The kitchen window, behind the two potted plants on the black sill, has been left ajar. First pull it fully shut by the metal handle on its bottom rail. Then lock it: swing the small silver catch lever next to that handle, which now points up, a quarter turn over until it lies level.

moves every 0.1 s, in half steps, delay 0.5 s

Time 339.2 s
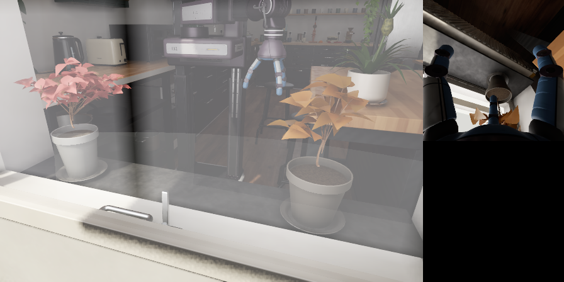C523 R550544485500600500595500467142t500418647i571541647m429541647e538483507

hold
R486500493497494501500t500506500i495497500m505497500
R461500480495484502500t500512500i490494500m510494500
R434500466490474505500i490494500m510494500
R414498454487466506500t500509499i491495499m509495499
R406498447485462507500t500506500i491495500m509495500
R403496444486460510500t500505500i490495500m510495500
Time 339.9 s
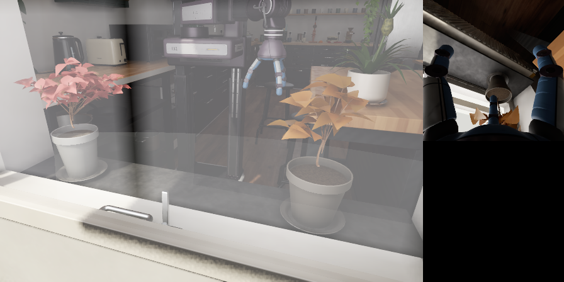C523 R549544485500600500595500468142t500419647i570540647m430540647e538483507

R405496440485460512500t500506500i490494500m510494500
R407494439485460512500t500507500i490494500m510494500
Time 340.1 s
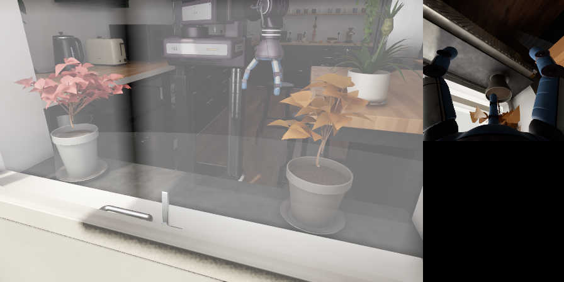C523 R544544482499600497597500475127t500429647i562536647m438536647e534483506

R408494435485460512500t500508500i490494500m510494500
R411494434487460512500t500508500i490494500m510494500
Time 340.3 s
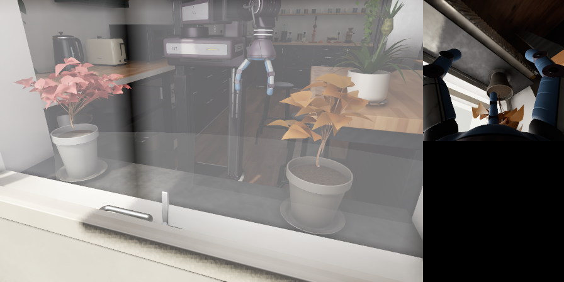C523 R536544477498600492599501486117t500433647i557533647m443533647e528483505

R412492432488462515500t500508500i490494500m510494500
R412492430488462515500t500508500i490494500m510494500
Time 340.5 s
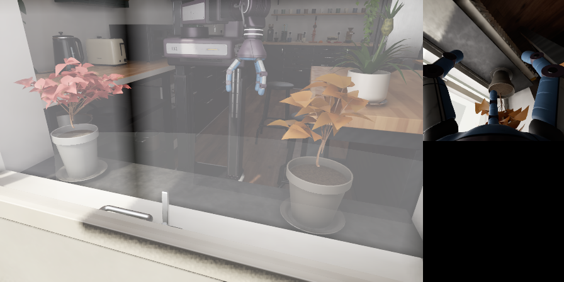C523 R527544472496599488600504499105t500436647i551530647m449530647e521483503

R416490427488464517500t500509500i489494500m511494500
R416490425488464517500t500509500i489494500m511494500
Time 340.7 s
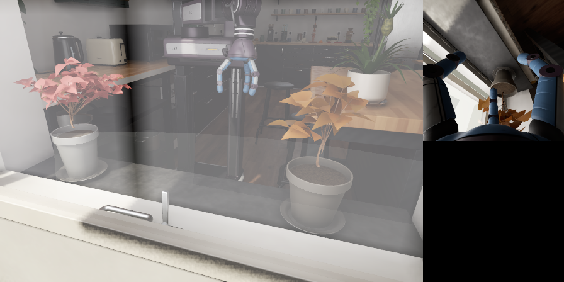C523 R519543466494598483599508511093t500441647i545526647m455526647e515483501

R419488424488464517500t500512500i490495500m510494500
R419488422489464517500t500512500i495497500m505497500
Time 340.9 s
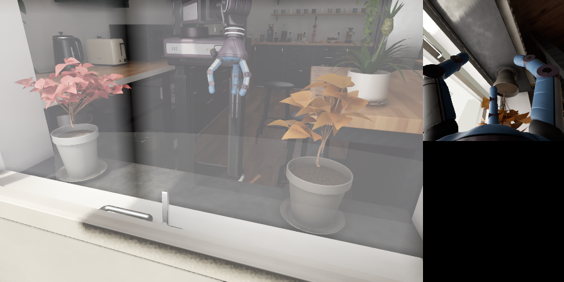C523 R511543460493597478597512523081t500445647i540523647m460523647e510483497

R420488420489464517500t500512500i497498500m503498500
R423488419489466519500t500506500m502499500
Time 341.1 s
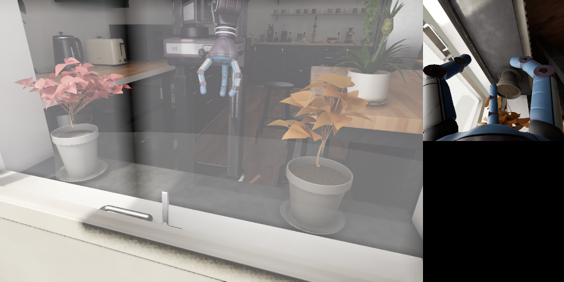C523 R503542453491596474593517533069t500451647i534519647m466519647e504483494

R425486418489466519500t500506498i490494496m510494496
R426486416491468520500t500503500i499499500m501500500
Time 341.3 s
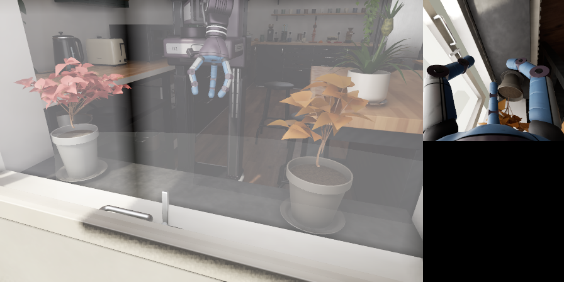C523 R496541446489595469587524543055t500457647i528516647m473516647e499483490

R428486415491468520500t500504499i496498498m504498498
R429486413492468523500t500510497i491495496m509495496
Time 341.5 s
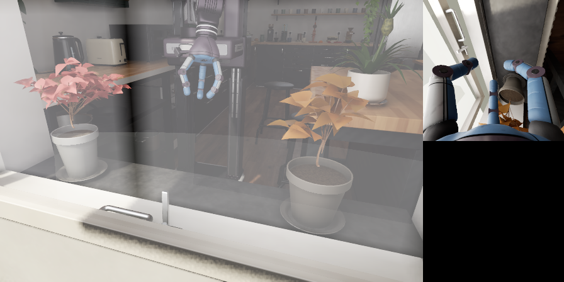C523 R489540439488593465581530551046t500465647i525515647m475515647e494483485

R429484413490470522500t500500501i502501501m497501501
R432484412492470523500t500500501i505503502m495503502
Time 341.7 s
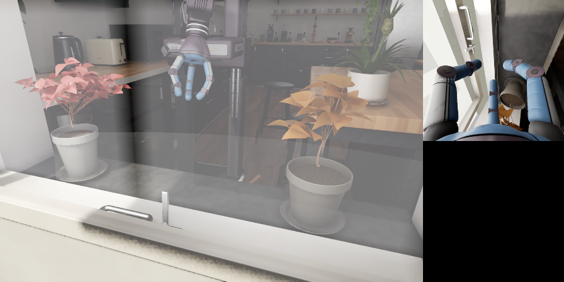C523 R480538429487590460571537560037t500469646i521512645m479512645e489483480

R434484411492472523500
R437484409492472523500
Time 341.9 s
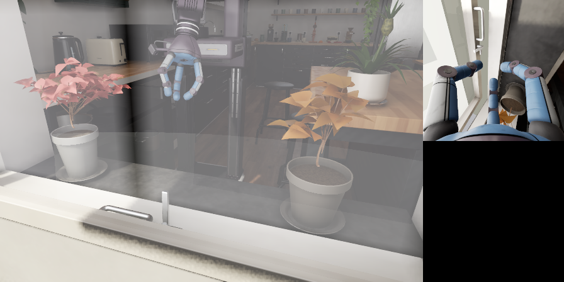C523 R476538423486589457564542564036t500470646i521512646m479512646e484483475

R441484415493474521500
R448486426493478519500
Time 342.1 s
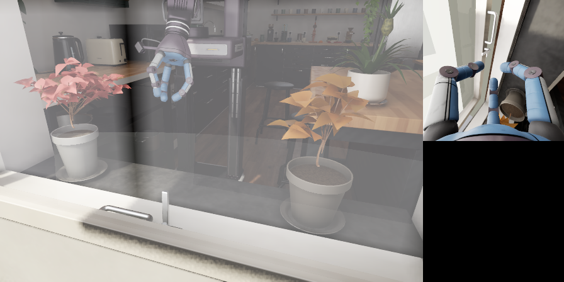C523 R469536415484587453555547569025t500475645i516509644m484509644e479483469

R465490449495484513500m499500500
R482494472
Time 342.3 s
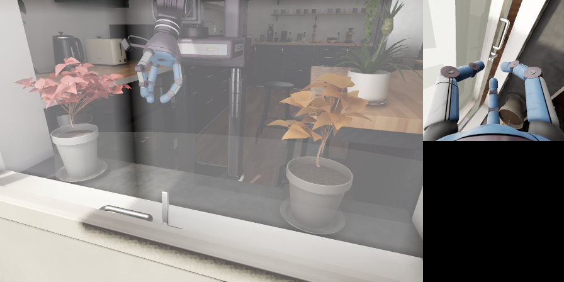C523 R463535407483585450545552572037t500472646i522513646m478513646e475483463

hold
R500498500
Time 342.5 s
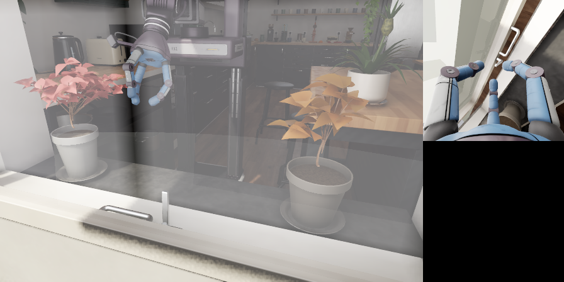C523 R458533399481582446535557575039t500472646i524514646m477514646e470483457

hold
hold
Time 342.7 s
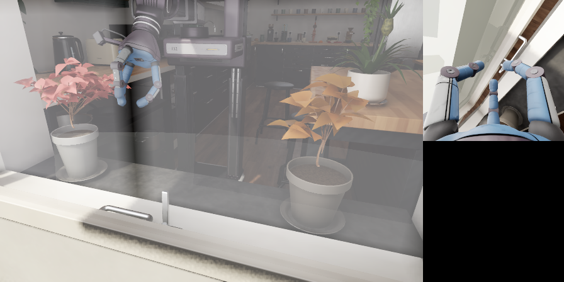C523 R454532393481580444528559576039t500472646i524514646m476514646e468483453

R500502500
R500508500e500510500
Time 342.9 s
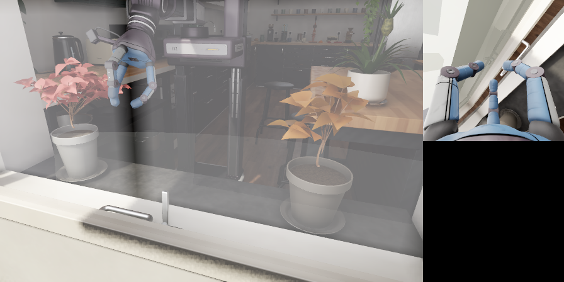C523 R453532392481580443526560576039t500472646i524514646m476514646e467483452

R500520500e500520500
R500530500e500532500
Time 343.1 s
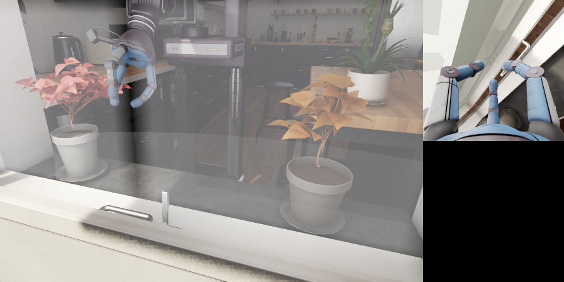C523 R453532392481580443526560575039t500472646i524514646m476514647e467483452

R500542500e501542498
R500552500e499548497
R500562500e499554496
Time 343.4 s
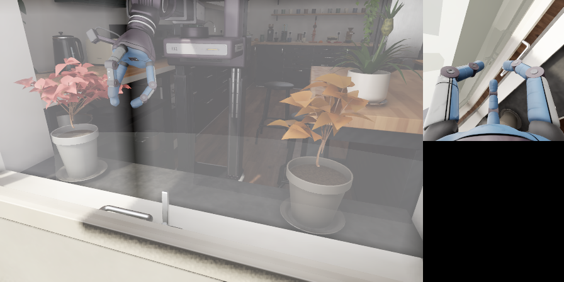C523 R453532392481580443526560575039t500472646i524514646m476514647e467483452

R500566500e498554493
R500564500e498554493
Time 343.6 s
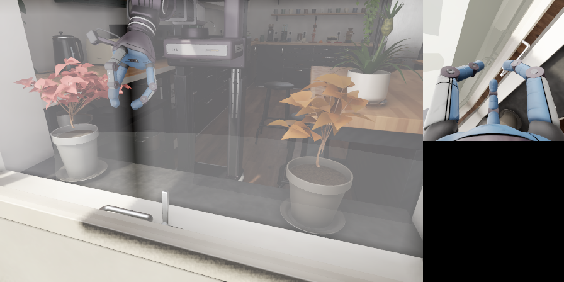C523 R453534392481580443526560575039t500472646i524514646m476514647e467486452

R500564500e499554496
R500562500e499554497
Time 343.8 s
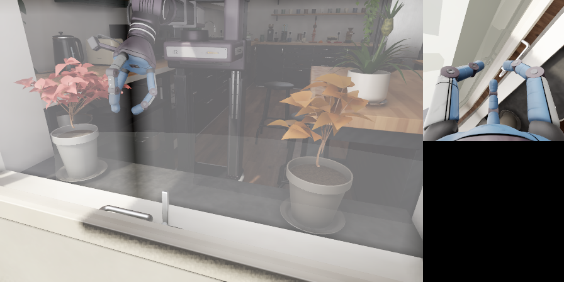C523 R453538392481580443526560575039t500472646i524514646m476514647e467490452

R500564500e499554497
R500562500e499554497
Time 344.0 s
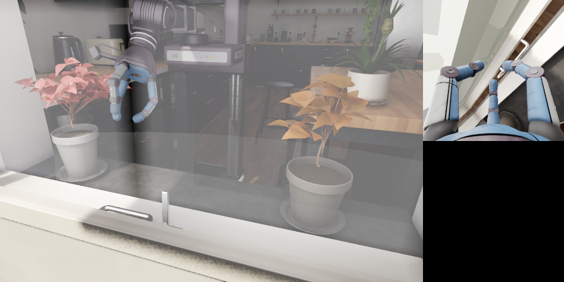C523 R453543392481580444526560576039t500472646i524514646m476514647e467495452

R500562500e501554498
R500562500e501554498
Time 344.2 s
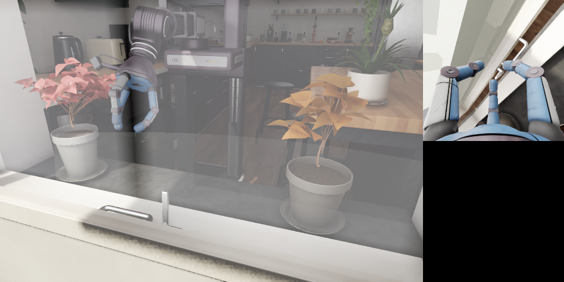C523 R453548392481581444527559576039t500472646i524514646m476514647e467500452

R500562500e501554498
R500562500e501554498
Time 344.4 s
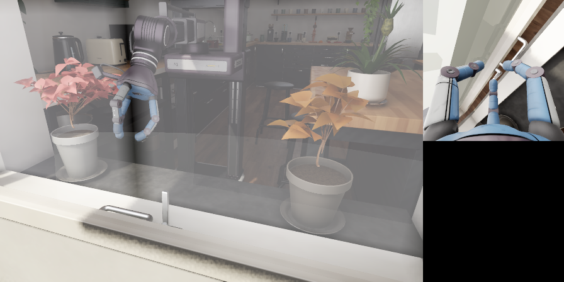C523 R453553392481581444527559576039t500472646i524514646m476514647e467505452

R500560500e500554500
R500560500e500554500
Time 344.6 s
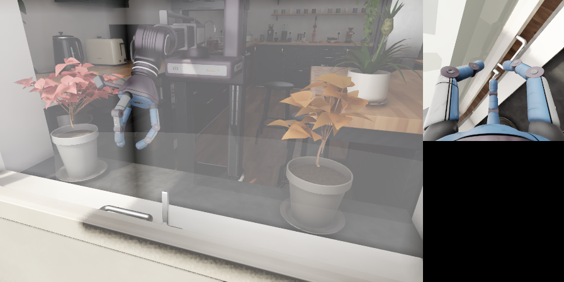C523 R453558392481581445527559577039t500472646i524514646m476514647e467510451

R500562500e499554497
R500564500e499554497
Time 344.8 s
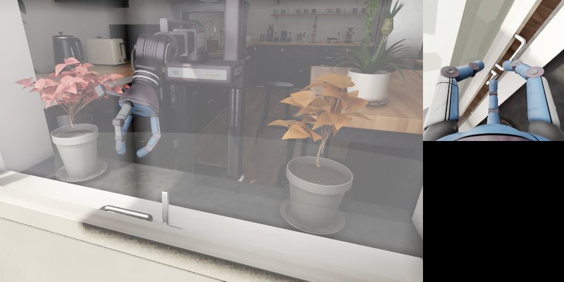C523 R453563392481581444527559576039t500472646i524514646m476514647e467515451

R498564499e499554497
R498562499e500554500
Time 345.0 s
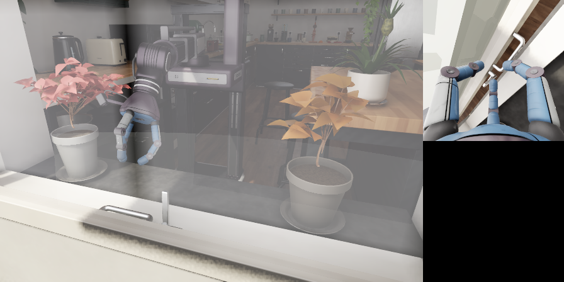C523 R453568392481581444527559576039t500472646i524514646m476514647e467520452

R500560500e500554500
R500560500e500554500
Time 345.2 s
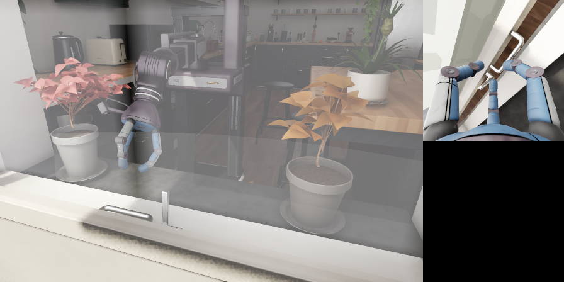C523 R453573392481581444527559576039t500472646i524514646m476514647e467525452

R500560500e500554500
R500556500e501554503
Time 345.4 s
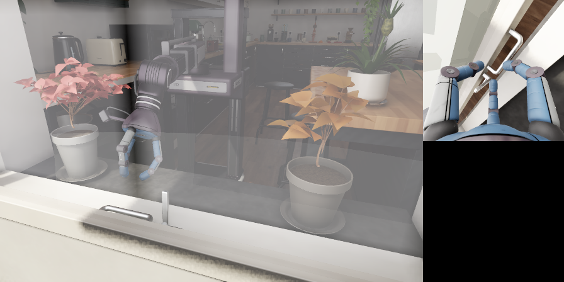C523 R453578392481581445527559577039t500472646i524514646m476514647e467530451

R500548500e502554507
R500538500e502542505
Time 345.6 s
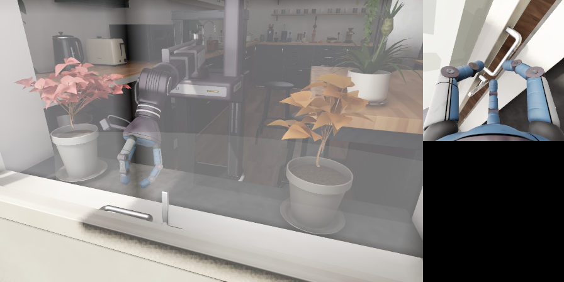C523 R453583392481581445527559577039t500472646i524514646m476514647e467535451

R500524500e501526503
hold
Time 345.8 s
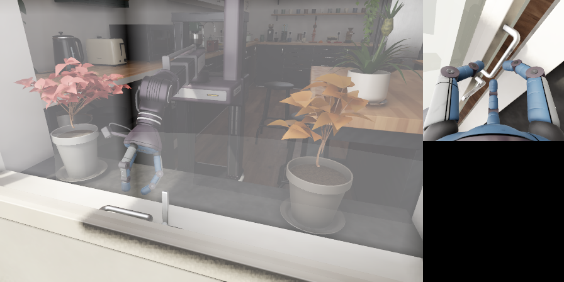C523 R453588392481581444527559576039t500472646i524514646m476514647e467540452

hold
hold
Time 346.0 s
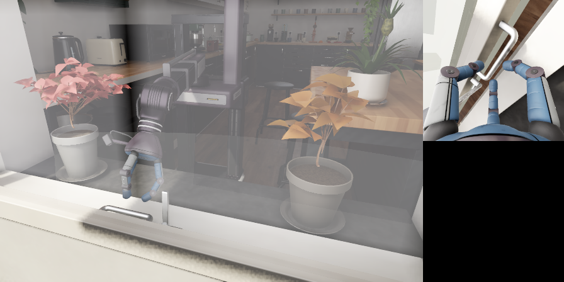C523 R453593392481580444527559576039t500472646i524514646m476514647e467545452

R491508497507500498500
R481518493514500497500
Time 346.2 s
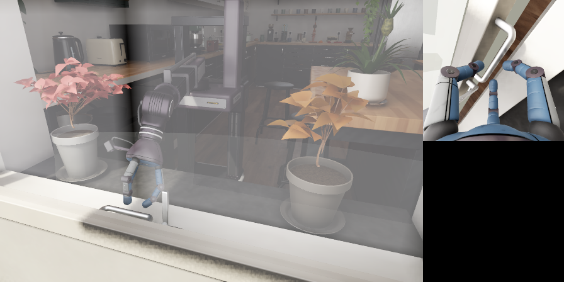C523 R453597392481580443526560575039t500472646i524514646m476514647e467548452

R481524489519500494500
R488524485522500493500
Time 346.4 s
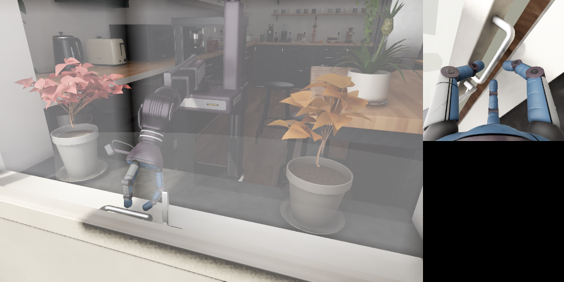C523 R453597392481580443526560575039t500472646i524514646m476514647e467548452

R494522487520500492500
R496518492517500493500t500502500i498499500m502499500
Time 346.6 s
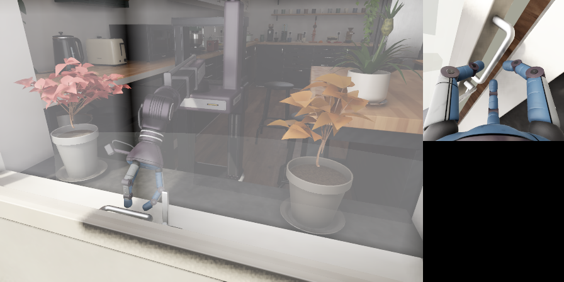C523 R453597392481580444526560576039t500472646i524514646m476514647e467548452

R497512497513500494500t500504500i496498500m504498500
R499508497510500497500t500504500m504498500
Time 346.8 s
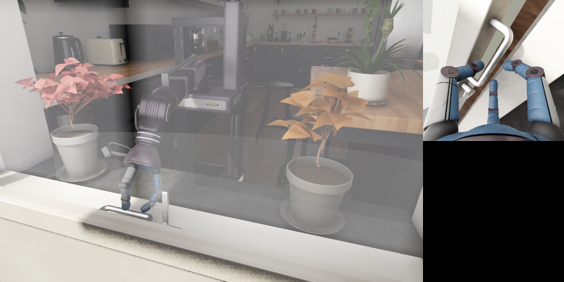C523 R451600392482584449527555579039t500472646i524514646m476514647e464548448

R497504497t500504500i496498500m504498500
R498502493t500504500i496497500m504498500
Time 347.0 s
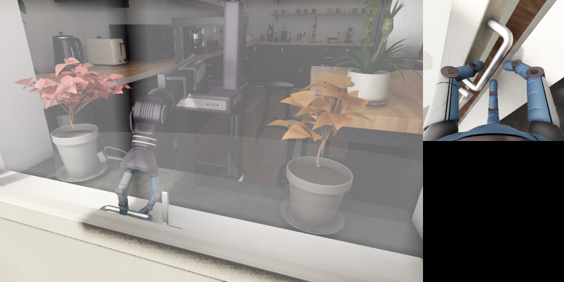C523 R450602390484587454528549583039t500472646i524514646m476514647e463548443

R496500492t500504500i496497500m504498500
R497500490t500504500i496497500m504498500
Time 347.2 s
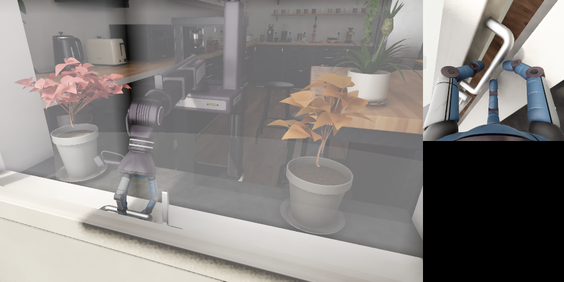C523 R450603390486590458529544585036t500474646i523513646m477513647e462548441

R496500492t500504500i496498500m504497500
Rt500504500i496498500m504497500
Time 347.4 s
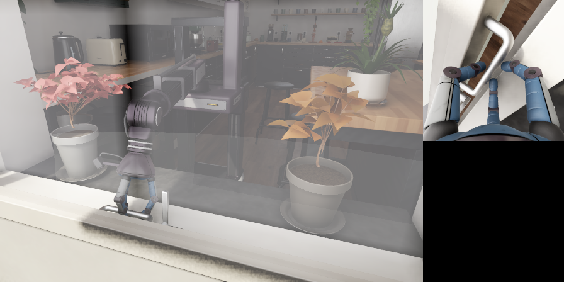C523 R450604390486591460530542586030t500477646i520512646m480512647e461548439

Rt500504500i496498500m504497500
Rt500504500i496498500m505498500
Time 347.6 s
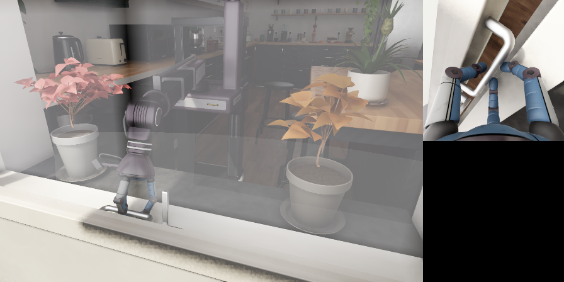C523 R450604389486591460530542586026t500479646i518510647m482511647e461548439

Rt500504500i496497500m505498500
Rt500504500i496497500m505498500
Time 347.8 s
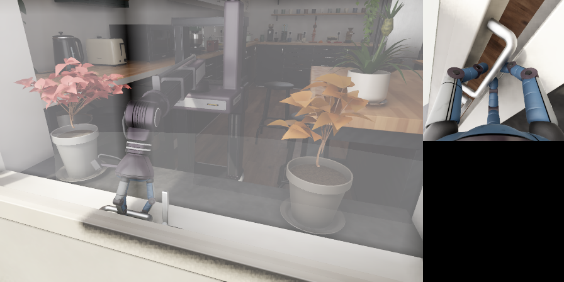C523 R450604388486591460530542586021t500481646i516509647m484509647e461548438

Rt500504500i495497500m505497500
Rt500504500i495498500m505497500
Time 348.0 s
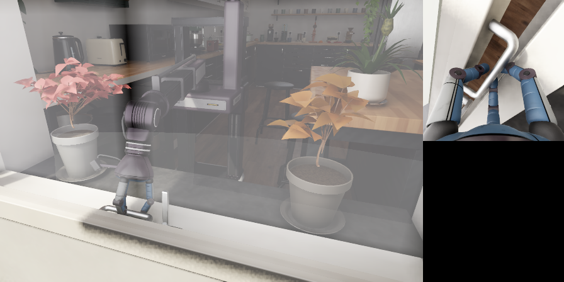C523 R449604388486591460530542586016t500484646i514508647m486508647e461548438

R501500503t500499500i495497500m505497500
R505502510503500499500t500504498i494497497m506496497
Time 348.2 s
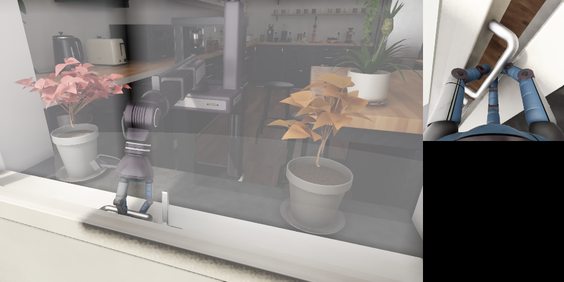C523 R449604388486591460530542586011t500486646i512507647m489507647e461548438

R508504524t500513493i484491488m516490488
R516504544505500498500t500522487i475486479m525486479
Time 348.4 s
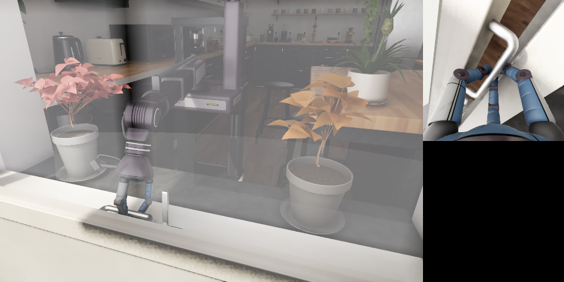C523 R449604388486591460530542586006t500488647i509505647m491506647e461548438

R524502568t500526484i474486477m526486477
R533500591i475489480
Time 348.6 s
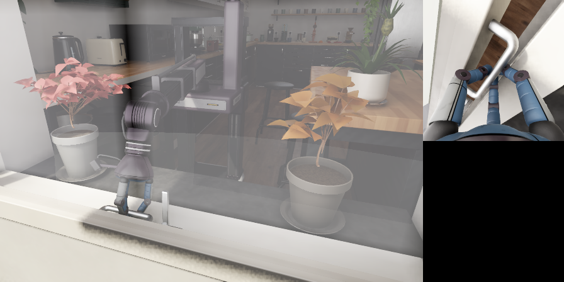C523 R449604388486591460530542586003t500489647i507505648m493505648e461548438

R536500600m525490480
R535498599500500500500
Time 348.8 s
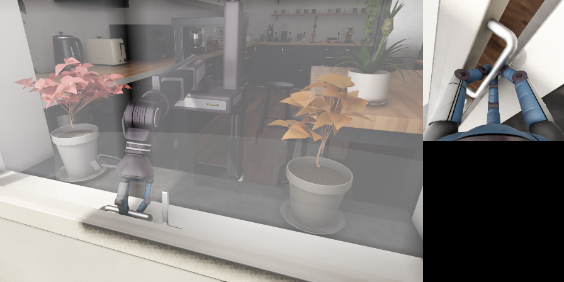C523 R450604389486591461530542586001t500487648i506502646m494502646e461548438

R534496595497500501500
R529496585
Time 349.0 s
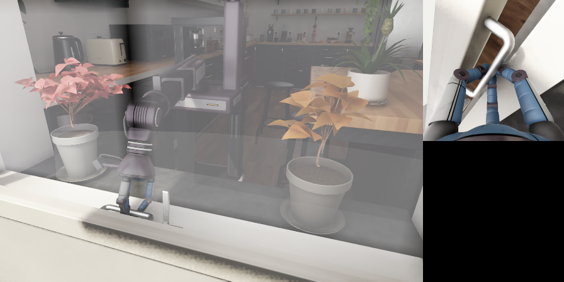C523 R451605393487592462530540586000t500486648i505498644m495498644e462548442

R527496573497500501500
R521496559
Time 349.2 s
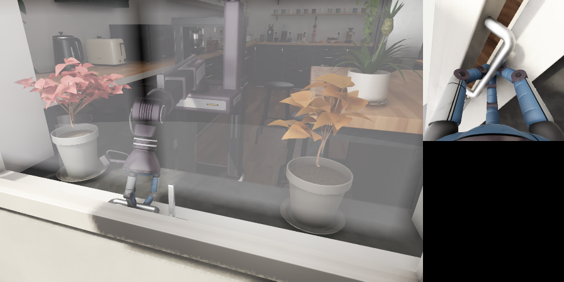C523 R454605401487592462530540587000t500486647i505498644m495498644e464548449

R519498549
R515498541
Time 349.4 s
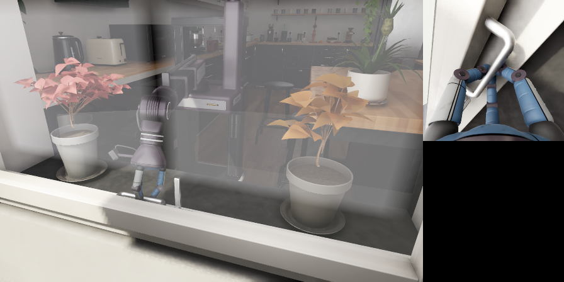C523 R456604408487591462530541586000t500487647i505498644m495498644e467548457

R512498536
hold
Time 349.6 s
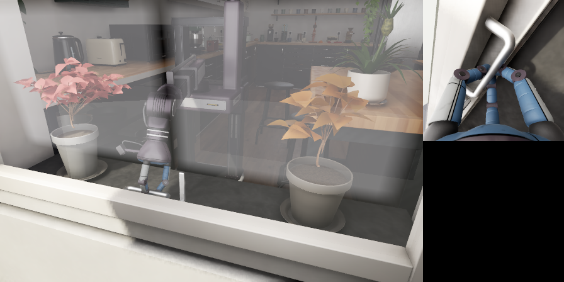C523 R458604414486591461530541586000t500487647i505498644m495498644e469548463

R510498525
hold
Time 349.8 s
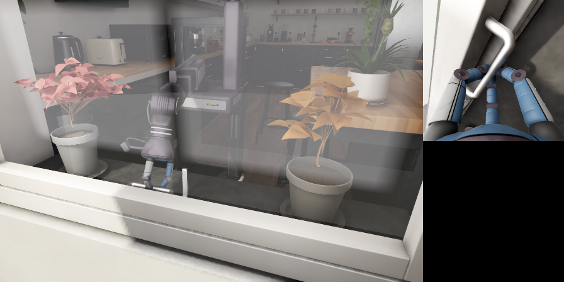C523 R460604417486591460530542586000t500486647i505498644m495498644e470548467

hold
R505498510t500525486i480493484m521492484
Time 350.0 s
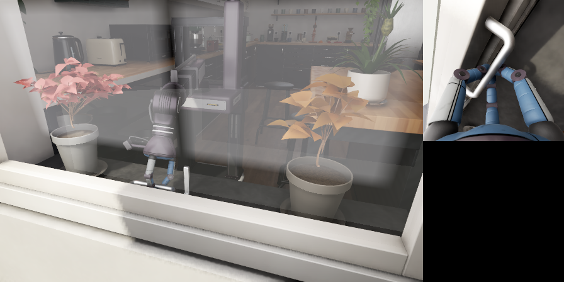C523 R460604419486591460530542586002t500485648i505497644m495497644e470548469

R500498500t500512492i494501494m506501494
Rt500495498i512511502m488511502
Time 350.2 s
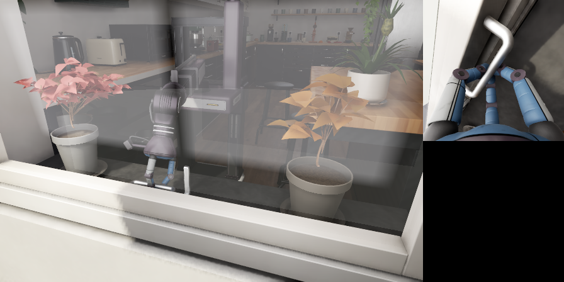C523 R460604419486591460530542586003t500484648i505496644m495496644e470548469

Rt500489499i518514503m482514503
R502498505t500487501i516513504m484513504
Rt500489500i510509502m490509502
R500494500493500502500t500497501
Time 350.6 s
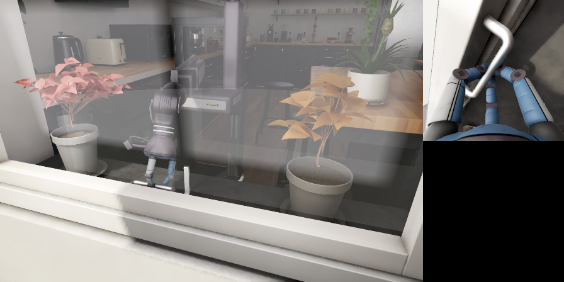C523 R460604419486591461530542586002t500485648i505496644m495496644e470548468

R501484503483500505500
R503474503474500508500t500502500
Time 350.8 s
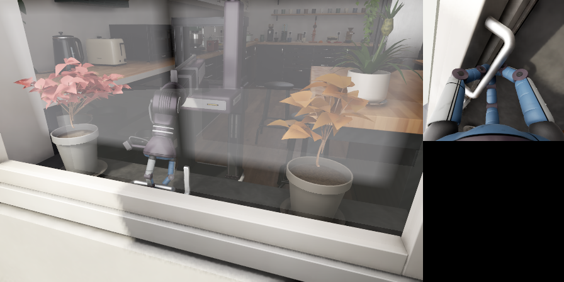C523 R460604419486591461530541586007t500483646i509502643m491501643e470548468

R511466504468500512500
R524458498466500513500
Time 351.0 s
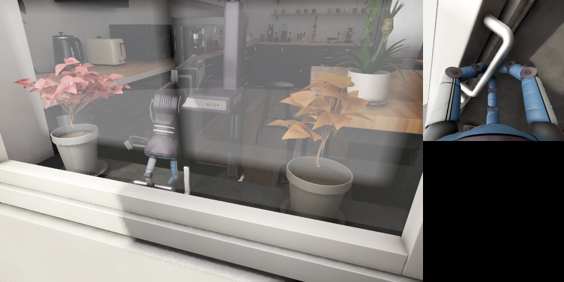C523 R461604419486591461530542586031t500475646i520510646m480510647e471548468

R537454492466500513500
R553456487469500510500
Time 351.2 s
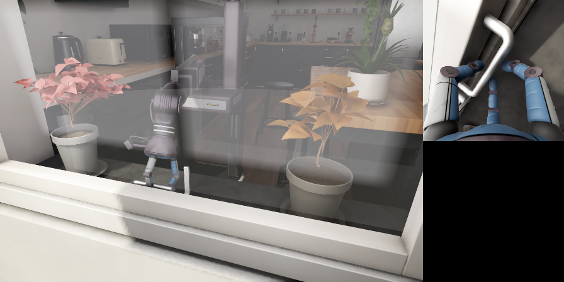C523 R461603419486590459529543585036t500472647i522513646m478513647e471548470

R569464484476500508500
R575474486483500507500
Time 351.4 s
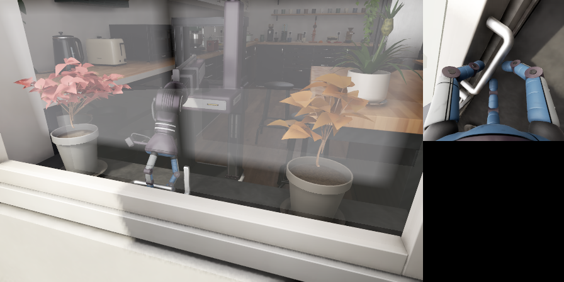C523 R461601419484586452528551581036t500473647i522513646m478513647e473548475

R569484486490500505500
R544492490
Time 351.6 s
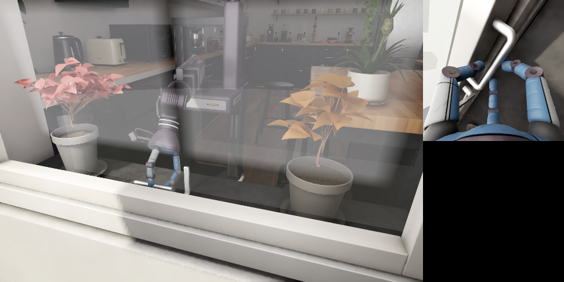C523 R464596419479578441525563573036t500474646i522513646m478514647e477548480

hold
hold
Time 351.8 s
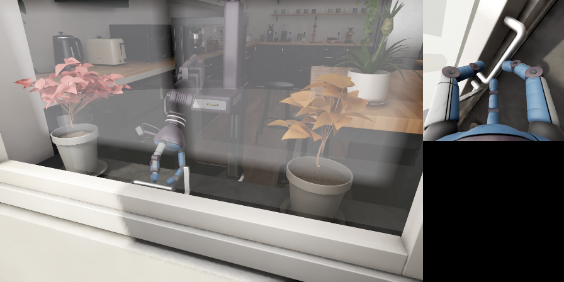C523 R468593418478573435524568569036t500474646i522513646m478513647e483548483

hold
R519500494
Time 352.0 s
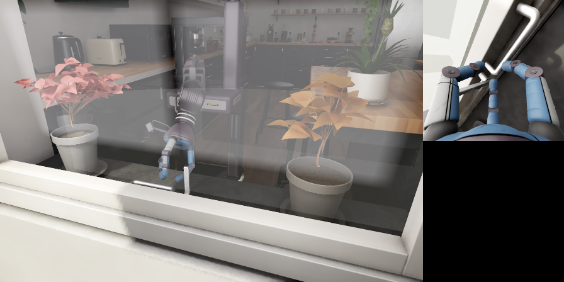C523 R474591416476569432523572566036t500474646i522513646m478513647e489548483

R538500488
R554500481
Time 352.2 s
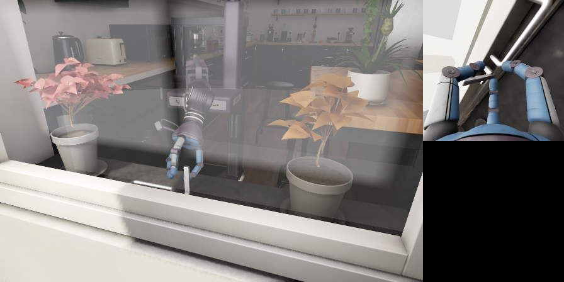C523 R478590415476568431522573565036t500474646i522513646m478513647e491548482

R556502480501500498500
R563508478505500498500
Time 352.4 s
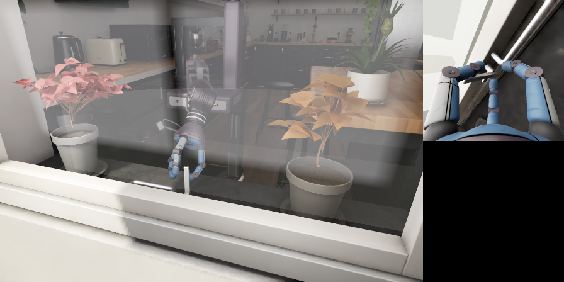C523 R478590415476568431522573565036t500474646i522513646m478513647e491548482

R568518476510498495500
R568528477517498493500
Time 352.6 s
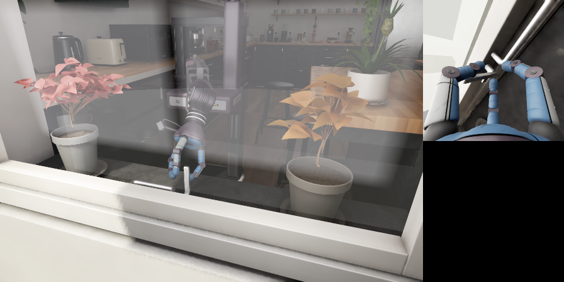C523 R480590415476568431522573565036t500474646i522513646m478513647e494548482

R559536479522496491500t500502500
R549540481527496490500
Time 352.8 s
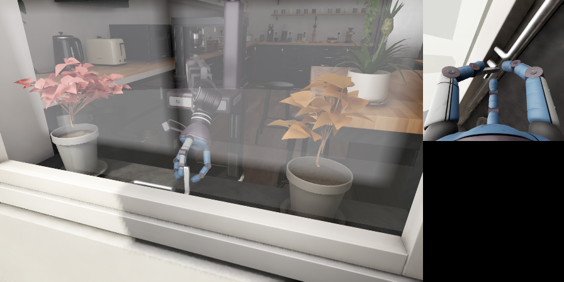C523 R484590414475568431523573565036t500474646i522513646m478513647e497548480

R537540486529498491500t500503500
R527536489527498490500t500504500
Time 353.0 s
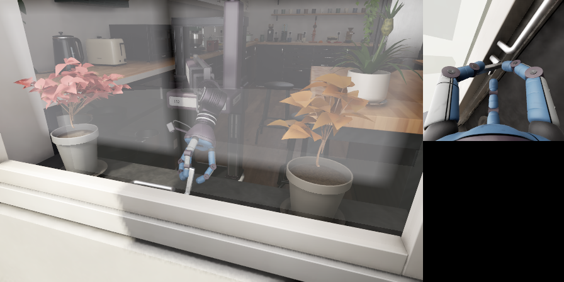C523 R489591412475570432524572565036t500473646i522513646m478513647e501548477

R517530493524498492500
R510524495520498492500t500506499
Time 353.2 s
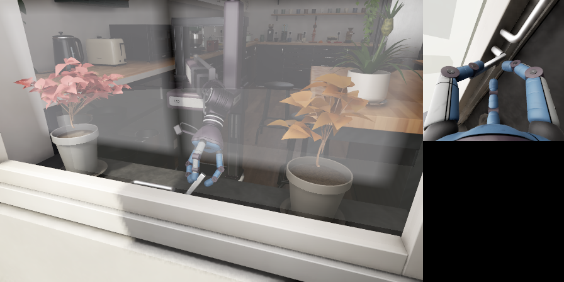C523 R494593411477573436525568569037t500472647i522513646m478513647e505548473

R508520496517498495500t500506499
R505514498512498496500t500507499
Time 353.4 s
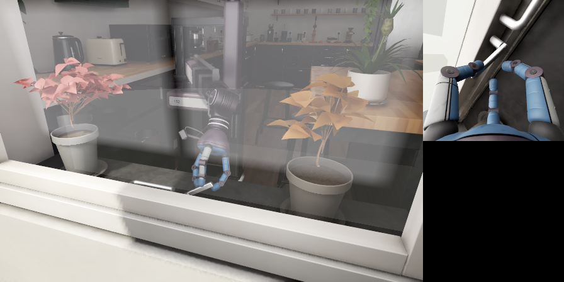C523 R498596410479579442527562574037t500472647i522513646m478513647e506548469

hold
R505510498t500508499
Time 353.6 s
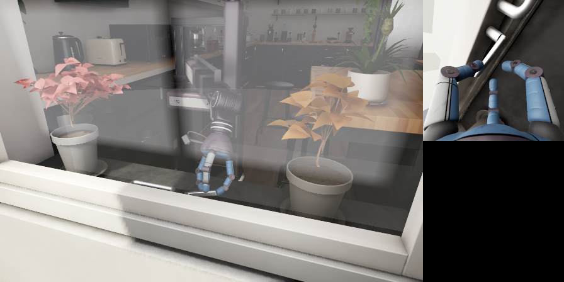C523 R500599409481583448528555578038t500471647i522513646m478513647e507548465

Rt500509498
Rt500510498
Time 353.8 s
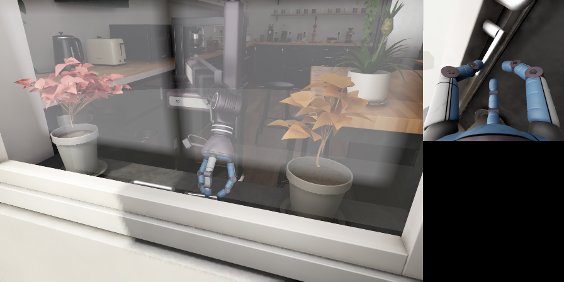C523 R500601409483586452529551581038t500471647i522513646m478513647e507548463

R505508498503498499500t500511498
R504498501496498501500t500511498
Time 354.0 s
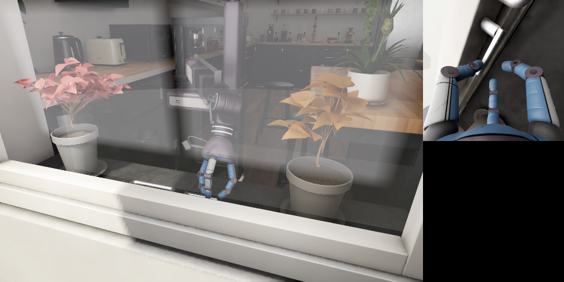C523 R500601409483587453529549582038t500470647i522513646m478513647e507548462

R504488508485498505500t500508498i503502500m496502500
R505474527478500507500t500501498i508505500m492504500
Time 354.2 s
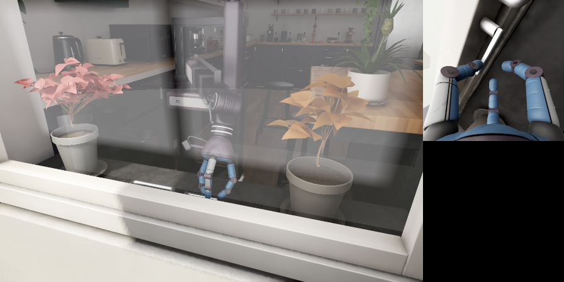C523 R500601409483587453529550582038t500470647i522513646m478513647e507548462

R501464549473500510500t500490499i513507500m487507500
R495460575471500509500t500478501i515509500m485509500
R490462592473500510500t500475501i516509500m484510500
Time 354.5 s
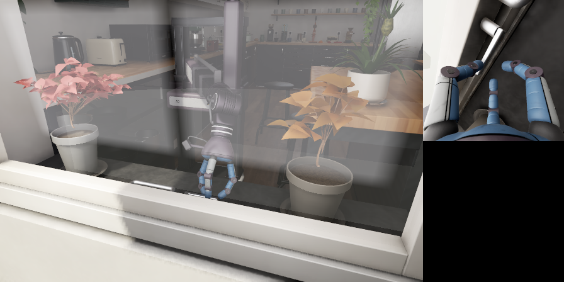C523 R500601409483586452529551581037t500472648i522513646m478513647e507548463

R488470604478500507500t500476500i517510500m483510500
R486478603485500505500t500479500i517510500m483510500
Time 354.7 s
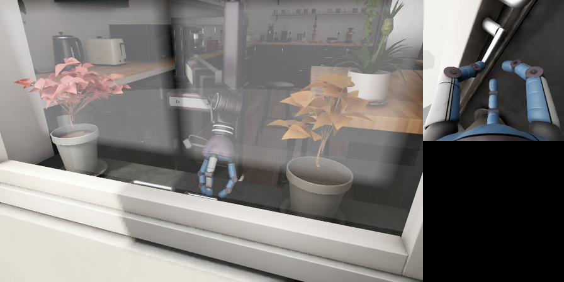C523 R501599411481582446527557578038t500477646i525514646m475515647e508548468

R487488584t500482500i517510500m483509500
R489494562t500484500i517509500m483509500
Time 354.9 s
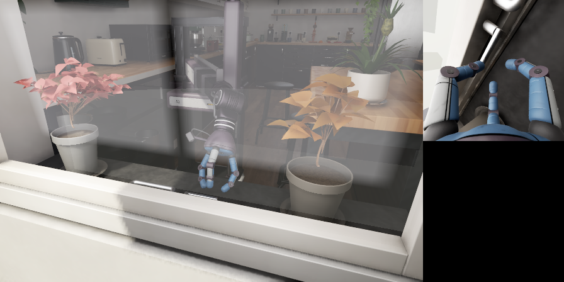C523 R501595416479577439525564572058t500466646i533519647m467519647e509548478

R494500534t500482500i516509500m484509500
Rt500488500i513507499m487507499
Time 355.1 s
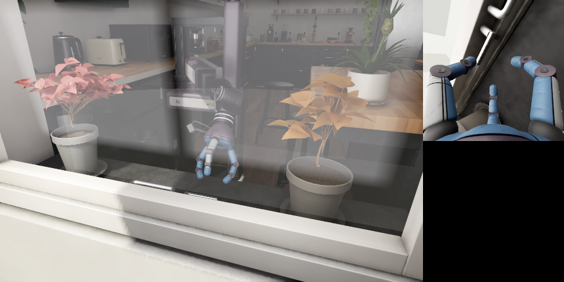C523 R500592425477571434524570567083t500450647i543525647m457525647e508548490

hold
Rt500495500i503502500
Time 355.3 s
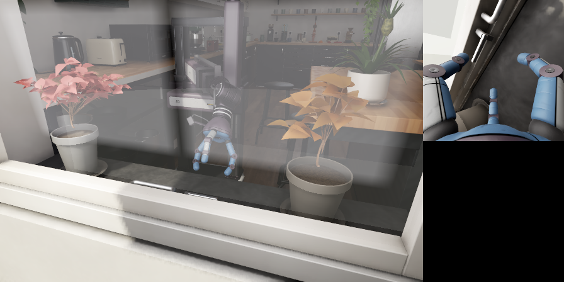C523 R498591434476569432523572565107t500438647i553531647m447531647e507548500

Rm499501500
Rt500498499
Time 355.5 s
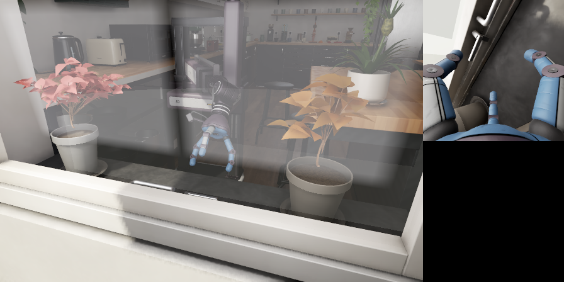C523 R497590438476569431523573565130t500428647i564537647m436537647e506548504

hold
hold
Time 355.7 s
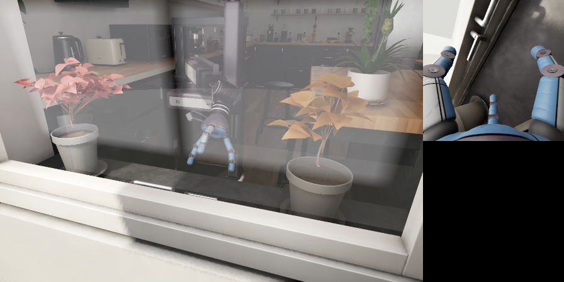C523 R497591438476569432523572565142t500421647i570540646m430540647e506548504

hold
hold
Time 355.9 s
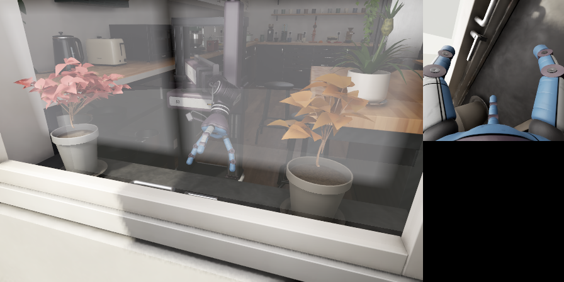C523 R497591438476569432523572565142t500418647i571541646m429541646e506548504

hold
Rt500500501
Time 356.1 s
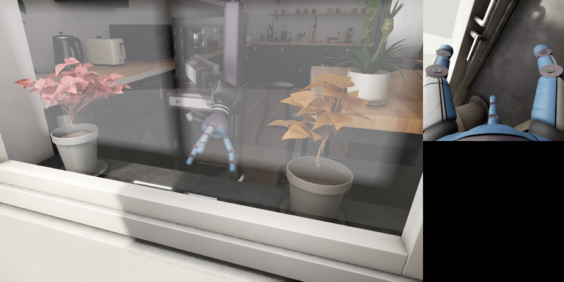C523 R497591438476569432523572565142t500418646i571541647m429541646e506548504

hold
hold
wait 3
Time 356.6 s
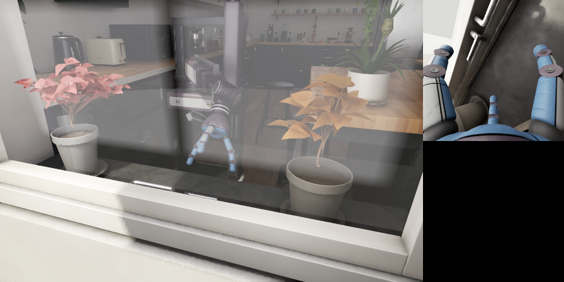C523 R497591438476569432523572565142t500418646i571541647m429541647e506548504

hold
hold
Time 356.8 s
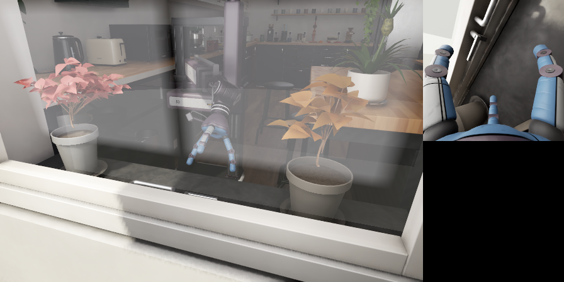C523 R497591438476569432523572565142t500418647i571541647m429541647e506548504

hold
hold
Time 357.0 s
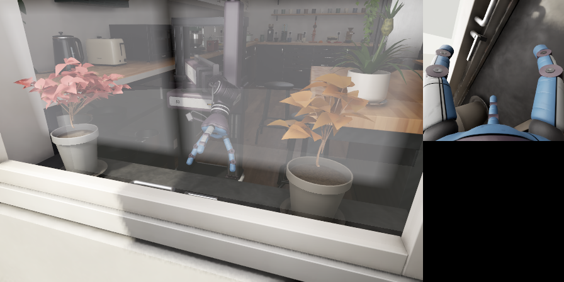C523 R497591438476569432523572565142t500418647i571541647m429541647e506548504

hold
hold
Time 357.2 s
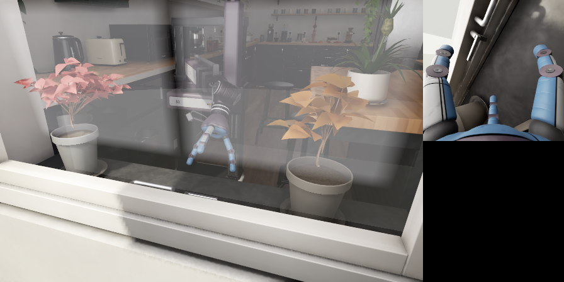C523 R497591438476569432523572565142t500418647i571541647m429541647e506548504

done
